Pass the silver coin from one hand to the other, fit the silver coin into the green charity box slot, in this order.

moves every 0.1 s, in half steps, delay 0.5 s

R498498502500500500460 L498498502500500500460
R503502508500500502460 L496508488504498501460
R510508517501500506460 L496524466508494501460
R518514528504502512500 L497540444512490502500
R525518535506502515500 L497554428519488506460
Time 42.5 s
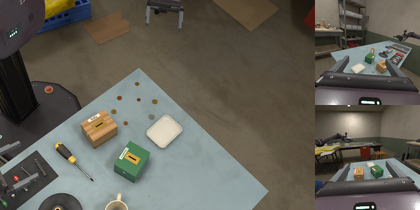C561 R436782355582507556557495418110e325775377 L537781487495515401400492504110e469783587

R527520539506502517460 L496562420521486505460
R529520539504502518460 L496564422523484505471
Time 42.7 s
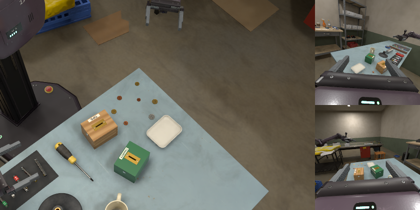C561 R436782355582507556557496418110e325775377 L537782487495516401400492504110e469783587

R527520539504502518460 L496566424525484505500e540512463
R527520539504502518471 L496570426525484507500e540532448
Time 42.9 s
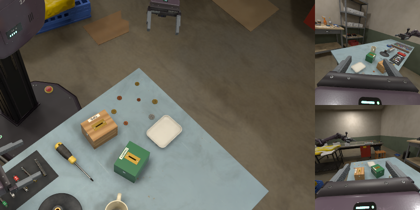C561 R438783357582509556557498418102e325775377 L536785481498519402400492501089e469783586

R527520539506500517500 L495574428525482507500e538542437
R527520539506500517500 L495574432529482506500e537546427
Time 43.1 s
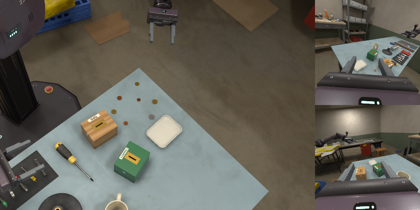C561 R442785361582513556556504417073e325776377 L536792473501527404401489496060e472782585

R527520539504502518500 L496576436529482506500
R527520539504502516500 L494576440529482506500
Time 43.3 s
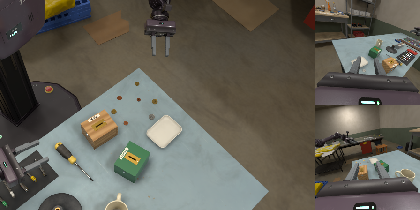C561 R445788365581518556555509417044e326777377 L535799464506536407401488489038e475781583

R527520541504502516500 L496576450531480508500
R527520541504502518500 L497574458531480508500
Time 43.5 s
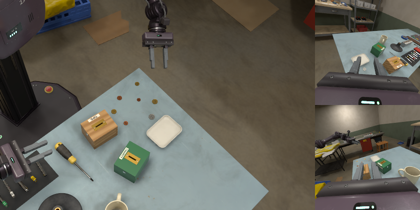C561 R449790369580522556554515417022e327777376 L535807455511545411403487482038e480785577

R527520539506502517500 L496574466529482506500
R525520539506502517500 L497572474529482506500
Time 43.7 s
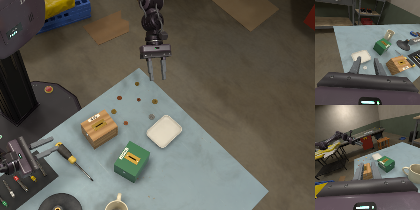C561 R452793373578526557553521418022e329775374 L535816448516554418404487474038e483790569

R525520541504502518500 L498570482529480508500
R527518541504502518500 L499568490529480508500
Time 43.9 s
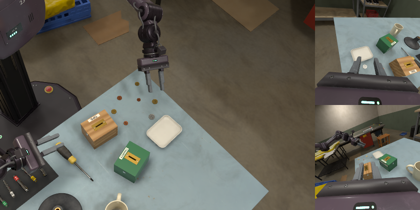C561 R456795377577530557551526418022e331775373 L534825441520564426407488466038e486794561

R525516535504500514500 L498558498525484505500
R518512528504500512500 L498542502519488504500
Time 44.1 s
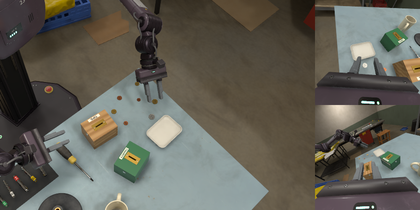C561 R459798381575534557548531418022e334777372 L534833436523573435410490457038e489797552

R509506519 L499524504512492502500
hold
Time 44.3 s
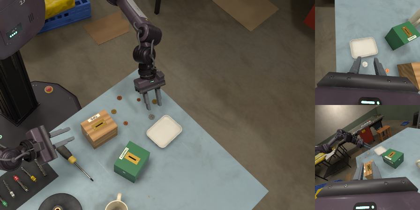C561 R463800385573537557545536419022e338780371 L534842434525580446414493450038e490798544

hold
L498498502
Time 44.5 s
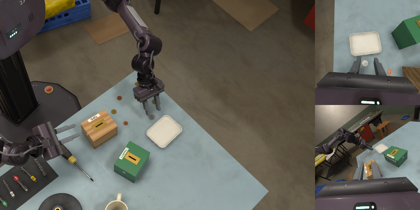C561 R466802390571541558542541419022e342783370 L534849433526586457418497444038e491799536

hold
hold
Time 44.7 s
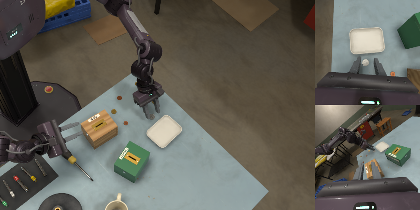C561 R468804392569542558541543420022e346784370 L534854433527589463420500440038e492800531

hold
hold
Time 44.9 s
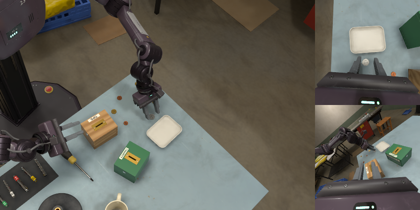C561 R468804392569543558541543420022e347785370 L534854433527590465420500440038e492800530

hold
hold
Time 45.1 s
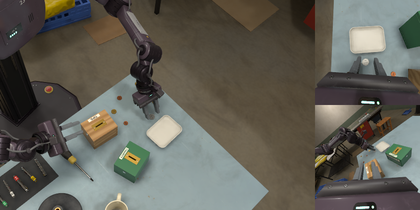C561 R468804392569543558541543420022e347785370 L533854433527590465420500440038e492800530

L499498504
R497498504
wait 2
R498498502
L501512506
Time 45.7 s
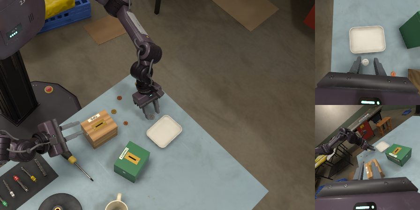C561 R468804392569542558541543420022e347785370 L533854433527590465420500440038e492800530

L503528510
L503532510
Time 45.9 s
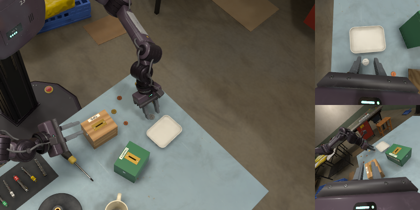C561 R468804392569542558541543420022e346785370 L533854433527590465420500440038e492800530

L501526506
L500520502500500500500
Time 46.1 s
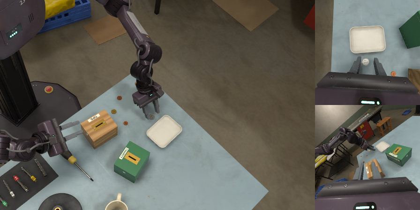C561 R468804392569543558541543420022e346785370 L533854433527590465420500440038e492800530

L498514500
L498506500
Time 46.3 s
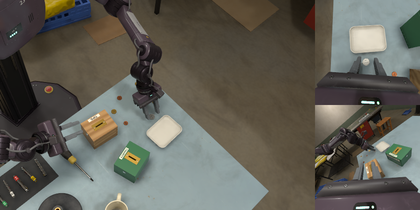C561 R468804392569543558541543420022e346785370 L534856434527590465420500440038e491800530

hold
L498506502
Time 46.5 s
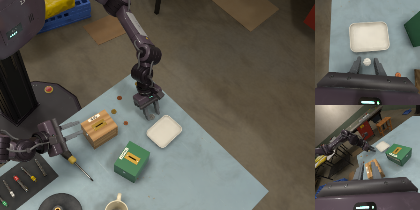C561 R468804392569543558541543420022e346785370 L534860434527590465420500440038e491800531

hold
L498506502500500500484
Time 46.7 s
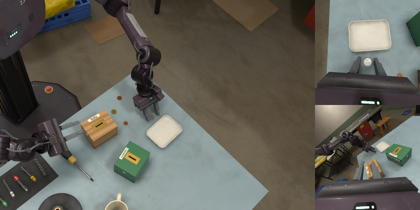C561 R468804393569543558541543420022e346785370 L534862434527590465420500440038e491801531

L498504500
L498500498
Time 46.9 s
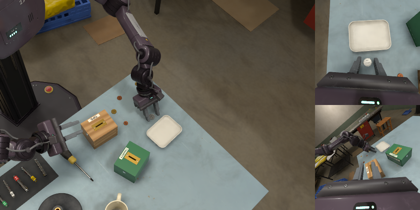C561 R468804393569543558541543420022e346785370 L534862434527590465420500440038e490801531

hold
hold
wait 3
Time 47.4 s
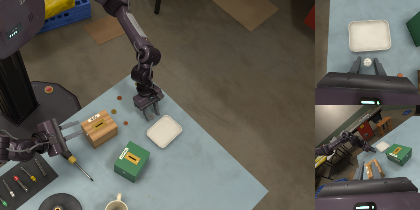C561 R468804393569542558541543420022e347785370 L534862434527589464420500440038e490801531

L498500502500500500496
hold
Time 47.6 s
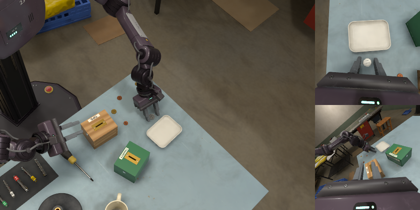C561 R468804392569543558541543420022e347785370 L534862434527590465420500440030e491801531

hold
R507504511501500504500 L498486502498504500500
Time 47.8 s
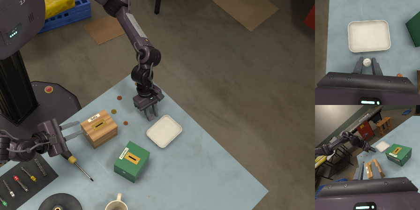C561 R468804392569543558541543420022e346785370 L534862434527590465420500440025e491801531

R517508522501500506500 L496470502496508499500e501500506
R529514537503502510500 L496458499489516493500
R536520548504502514500 L492456497483524490500
R541522551504502514500 L490454499479528491500
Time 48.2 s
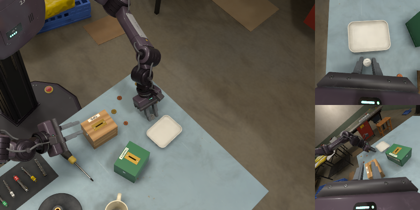C561 R468804392569543558541543420022e346785370 L534862434527590465420500440025e491801531

R539524551504502516500 L488456500479528491500
R539524551504502516500 L484460500479528491500
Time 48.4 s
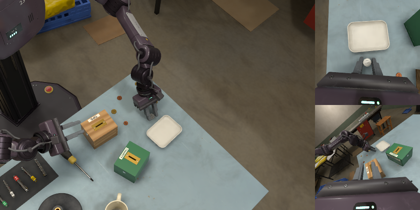C561 R469805394569544558540544420022e348785370 L534860434526589463419500441025e491801531

R539524549504500516500 L480462499479530491500
R539524549504502518500 L476464501479528491500
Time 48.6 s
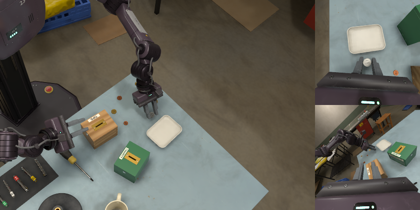C561 R473807398567545559537548420022e352788370 L533855433526587457415500447025e491801534

R537524550505502520500 L472466502479528491500
R537524550507502519500 L468468504479528491500
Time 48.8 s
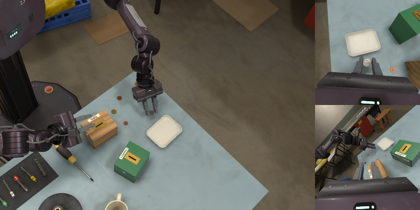C561 R478810403565548559534551421022e358791370 L532850433524582448410499457025e490800540

R537524550507502519500 L466470504479528491500
R532524546507502521500 L462472505481528490500
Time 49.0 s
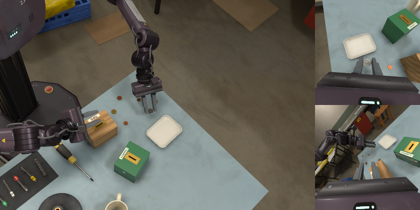C561 R483812409562551560531554422022e365793371 L530846433520576439405499467025e490799545

R530522543507502523500 L460474505480528488500
R525520537505502522500 L457476508479528491500
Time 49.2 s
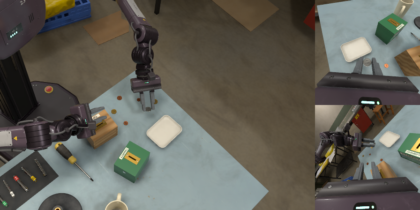C561 R487815414559554561526558423022e372794372 L528842433516570431402500478025e489798550

R518520534505502522500e552480511 L453480508479528491500
R514518528507502523500e547470506 L451482508479528491500
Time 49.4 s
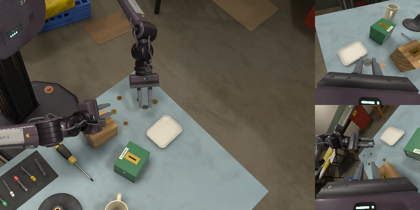C561 R492818420555556562521562425022e380795374 L524839434510564424401502489025e488797555

R511514523507502521500e543470507 L449484509481528490500
R506510515506502517500e533476506 L455486510485524492500
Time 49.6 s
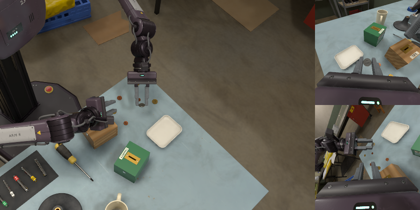C561 R496821425550559563515566426022e387796376 L520836434504558419400506499025e487796558

R501506510504502514500e523482505 L465490507487518494500
R499502504501502508500e514486502 L476494505492510497500
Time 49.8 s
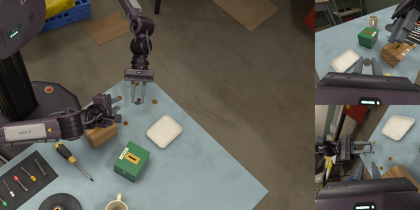C561 R499823429545562564509569428022e394795378 L516834435497551414401509509025e485795562

R498500502501500504500e510488501 L486498502496506499500
Re506492499
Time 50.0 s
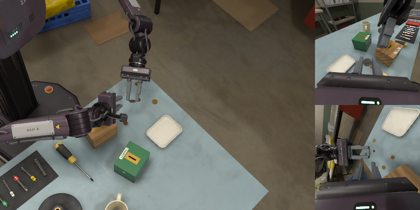C561 R501826432540564566502571430022e399792378 L510832436489544411403514519025e484794565

hold
hold
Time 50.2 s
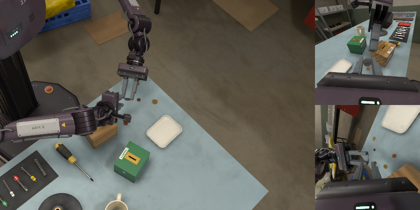C561 R502827433536564567497573432022e402789379 L506830437483539410405518526025e483793567

L496498501
L496498501
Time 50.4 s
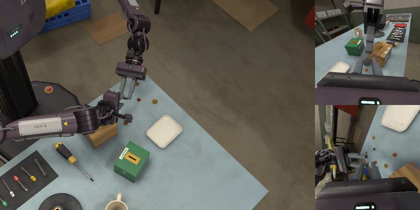C561 R502827434535565567495573432022e404788379 L504830438480537409406520529025e482793568

hold
hold
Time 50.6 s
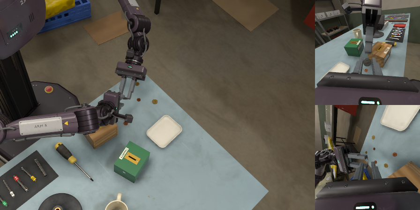C561 R502827434535565568494573432022e404787379 L504830438479537409407520530025e483793568

hold
hold
R496498499 L496498499
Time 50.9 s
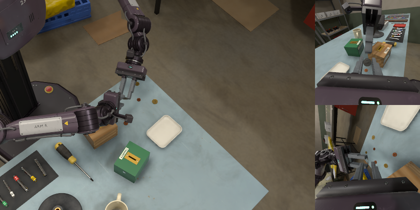C561 R502827434535565568495573432022e404787379 L504830438479537409407520530025e482793568

L496498497
R496500499
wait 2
R499504504
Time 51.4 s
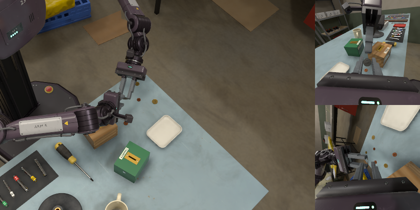C561 R502827434535565567495573432022e404787379 L504830438479537409407520529025e482793568

R502510512
R506516517
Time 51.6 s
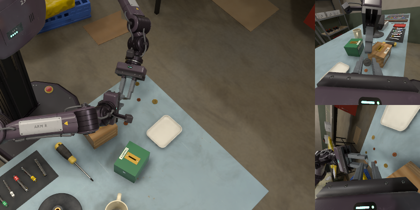C561 R502827434535565567495573432022e404787379 L503830437479537409407520529025e483793568

R507516519
R504510514
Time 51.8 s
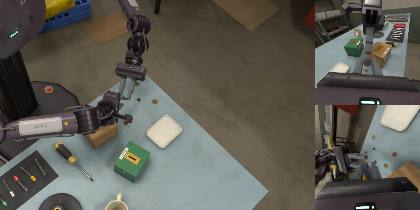C561 R502827434535565568495573432022e404787379 L503830437479537409407520529025e483793567

hold
L496498501
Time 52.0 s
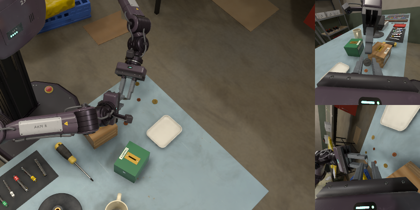C561 R502828434535565567495573432022e404787379 L503830437479537409407520529025e483793567

hold
R496498499500500500478
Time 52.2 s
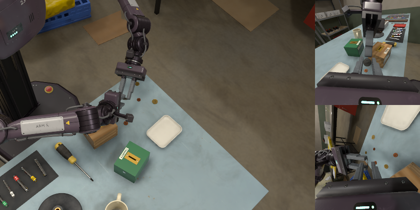C561 R503830436534565568495573432022e405788380 L503830437479537409407520529025e483793567

hold
hold
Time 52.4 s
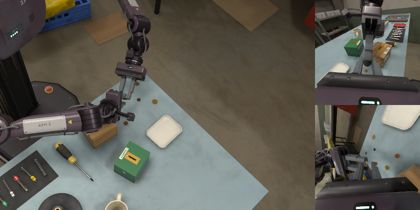C561 R504831438534565568495573432022e406788381 L504830437479537409407520529025e483793567

hold
hold
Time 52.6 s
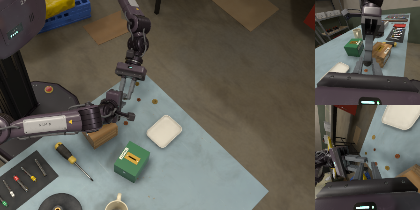C561 R504831438535565568495573432022e406788381 L503830437479537409407520530025e483793568

hold
hold
hold
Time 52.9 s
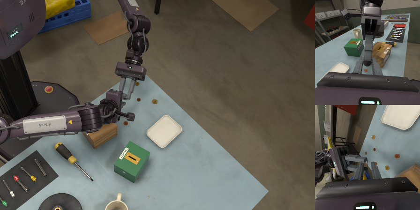C561 R504831438534565568495573432022e406788381 L503830437479537409407520530025e482793568

L498498500500500500517
hold
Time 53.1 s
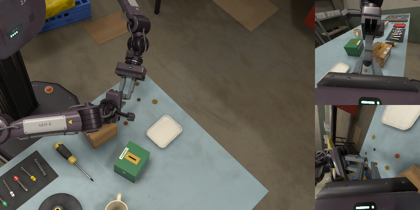C561 R504831437534565568494573432013e406788381 L503830438479537409407520529025e482793568

hold
hold
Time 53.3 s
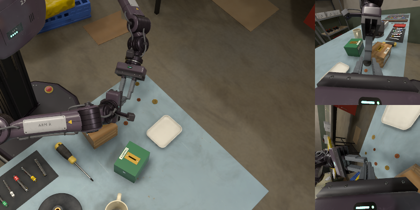C561 R504831437534565567494573432001e406788381 L503830438479537409407520529025e483793568

hold
hold
R497496492498502498500 L497496506
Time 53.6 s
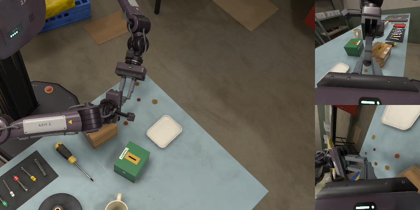C561 R504831437534565567495573432001e406788381 L503830438479537409407520530025e483793568

R495492480494504499500 L501490520502500500500
R497488464486510500500 L504486534508500497500
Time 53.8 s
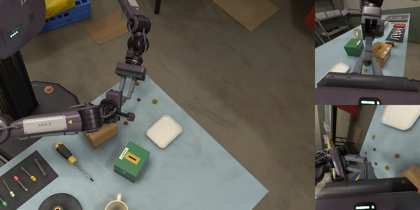C561 R504831437534565567494573432001e406788381 L503830438479537409407520530033e483793568

R503486447476514501500 L506488544518500496500
R507488432470518502500 L504490548526500495500
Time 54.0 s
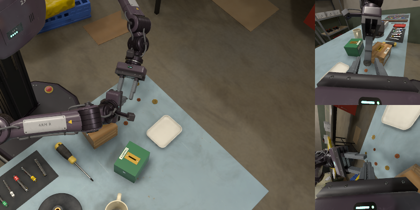C561 R504831438534565568495573432001e406788381 L504830438479537409407520530042e483793568

R512490422468518502500 L506486550528500494500
R515492413468518502500 L509486551528500494500
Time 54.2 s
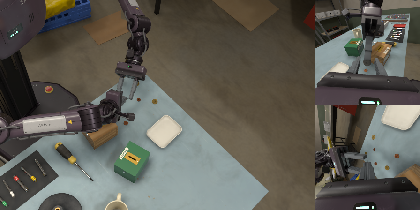C561 R504831437535566567494573432001e406788381 L504830438479537409407520530042e482793568

R516494409470518502500 L509486553526500495500
R517498411470518502500 L507486558526500495500
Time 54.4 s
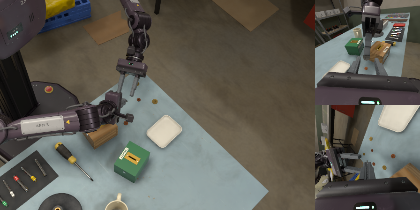C561 R504830433537569562492569428001e404787379 L504829442480539410407520530042e482790571

R519502411468518502500 L506484560528500494500
R517506415468518502500 L508482561528500494500
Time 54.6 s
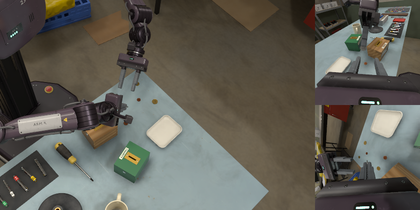C561 R505829426540576551486560422001e404784377 L505828447481548414407519532042e483785573

R516510421468518500500 L508484565528500494500
R513516430468518500500 L509484567528500494500
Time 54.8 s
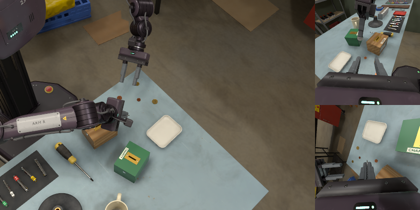C561 R506828416543582539480550416001e405780376 L507826453482557420407518533042e484780575

R510522440470518502500 L509482569528500494500
R507522457472518502500 L506482564524500495500
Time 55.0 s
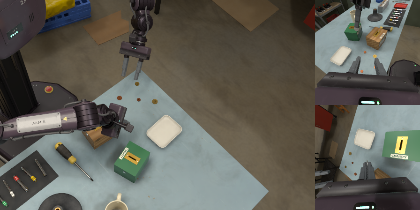C561 R508828406544586526473540412001e406776375 L508825459484565426408516535042e484775578

R503520475476514501500 L505486552518500498500
R499516490484508500500 L503490536514500498500
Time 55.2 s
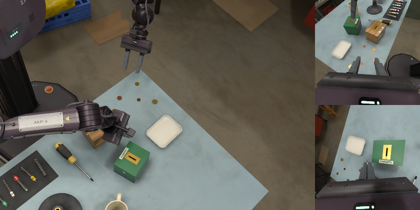C561 R510829396544589512467529410001e407774375 L509823466485573433408515536042e484771579

R498508496492504499500 L500494518
R496504499
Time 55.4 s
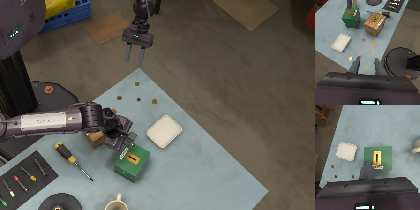C561 R512831388544590498461518410001e409772376 L511821474487580441408513538042e484767580

hold
L496498501
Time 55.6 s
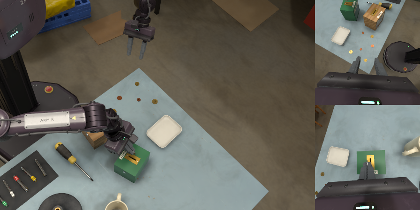C561 R513833383542590486454508411001e411772377 L512819481489585449409512539042e483764581

hold
hold
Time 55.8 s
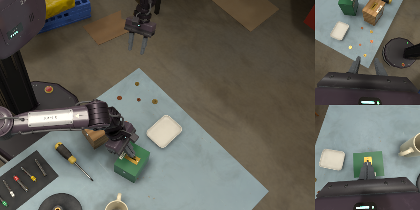C561 R514835382541589479451502413001e412772378 L513818485490588453409511539042e483763582

hold
hold
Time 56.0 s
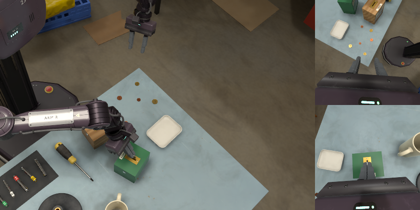C561 R514836381541588477451501413001e412772378 L513818486490588454409510539042e483763582

hold
R496502501
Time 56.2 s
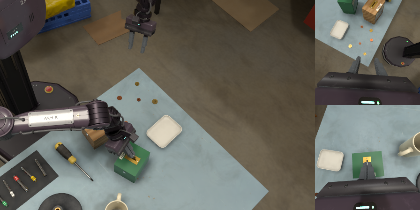C561 R513836381541588477451501413001e412772378 L513818486490588454409510539042e483763582

R496506502
R496510501
R498514500
R498514500
R496514501
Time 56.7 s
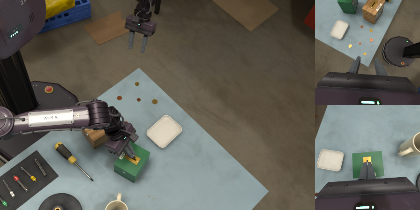C561 R513836382541588477451501413001e412772378 L513818486490588454409510539042e483763582

hold
hold
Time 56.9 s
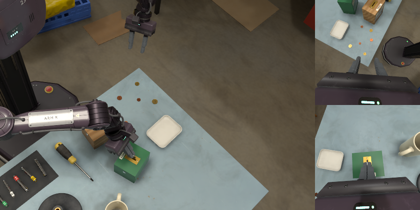C561 R513837382541588477451501413001e412773378 L513818486490588454409510539042e483763582

hold
R498498500
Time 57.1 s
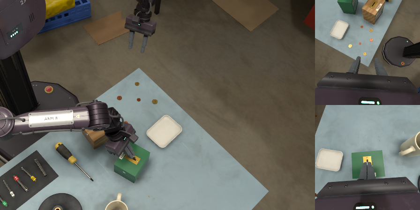C561 R513838382541588477451501413001e412773378 L513818486490588454409510539042e483763582

R498498500500500500517
hold
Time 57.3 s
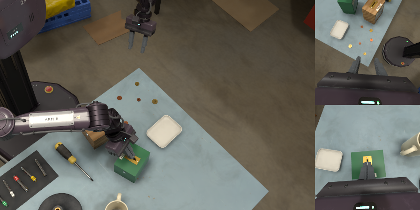C561 R513840382541588477451501413001e412774378 L513818486490588454409510539042e483763582

hold
hold
hold
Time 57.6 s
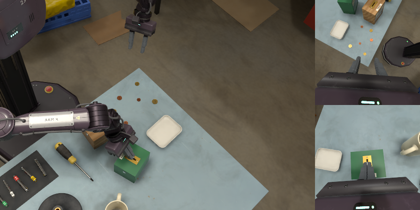C561 R513840382541588477451501413001e412774378 L513818486490588454409510539042e483763582

hold
R496494501
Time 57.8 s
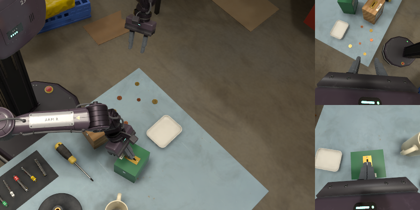C561 R513840382541588477451501413001e412774379 L513818486490588454409510539042e483763582

R494474501
R492448501
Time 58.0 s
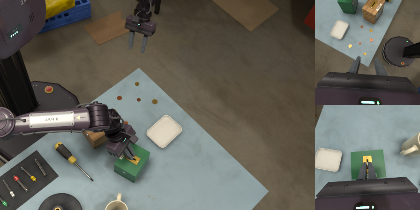C561 R513840382541588477451501413012e412774379 L513818486490588454409510539042e483763582

R485420506
R477406511
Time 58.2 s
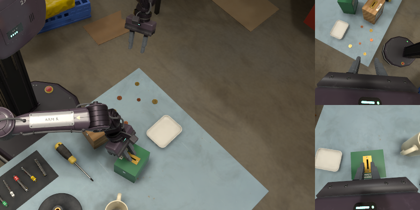C561 R513840382541588477451501413018e412774379 L513818486490588454409510539042e483763582

R475414511e503454494
R479434509e503442494
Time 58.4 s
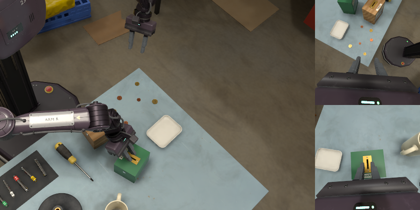C561 R513840382541588477451501413018e412774379 L513818486490588454409510539042e483763582

R486464504
hold
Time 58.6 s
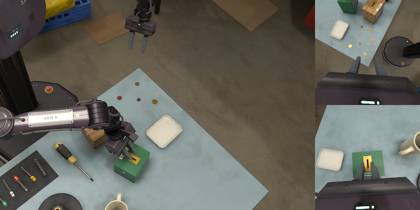C561 R513835382541588477451501413018e412772378 L513818486490588454409510539042e483763582

hold
hold
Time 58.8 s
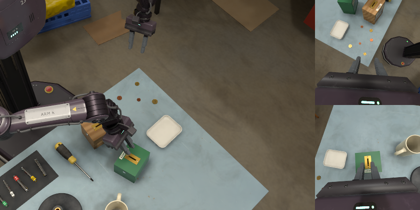C561 R511824383542588477451501413018e411768376 L513818486490588454409510539042e483763582

hold
hold
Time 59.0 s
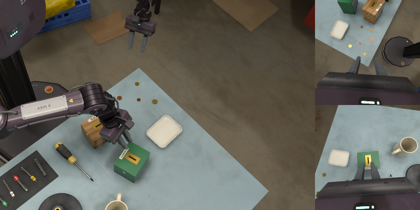C561 R509817385542588477451501413018e411762375 L513818486490588454409510539042e483763582

hold
hold
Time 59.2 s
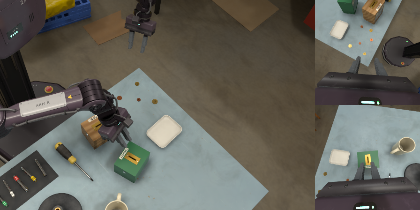C561 R508816385541588477451501413018e411761375 L513818486490588454409510539042e483763582

hold
hold
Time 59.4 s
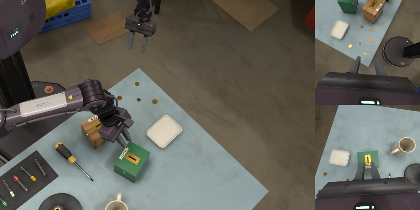C561 R508816385541588477451501413018e411761375 L513818486490588454409510539042e483763582

R496498501
hold
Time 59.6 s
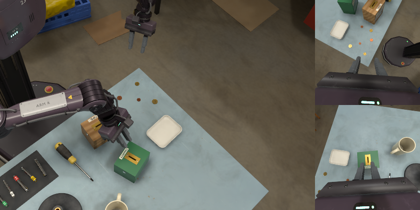C561 R508816385541588477451501413018e411761375 L513818486490588454409510539042e483763582

hold
hold
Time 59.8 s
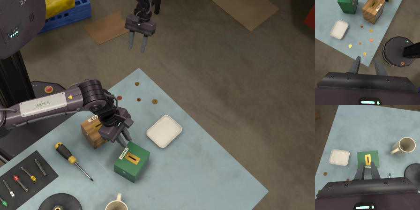C561 R508816385541588477451501413018e411761375 L513818486490588454409510539042e483763582

hold
hold
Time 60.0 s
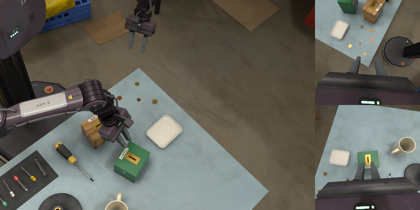C561 R508816385541588477451501413018e411761375 L513818486490588454409510539042e483763582

done
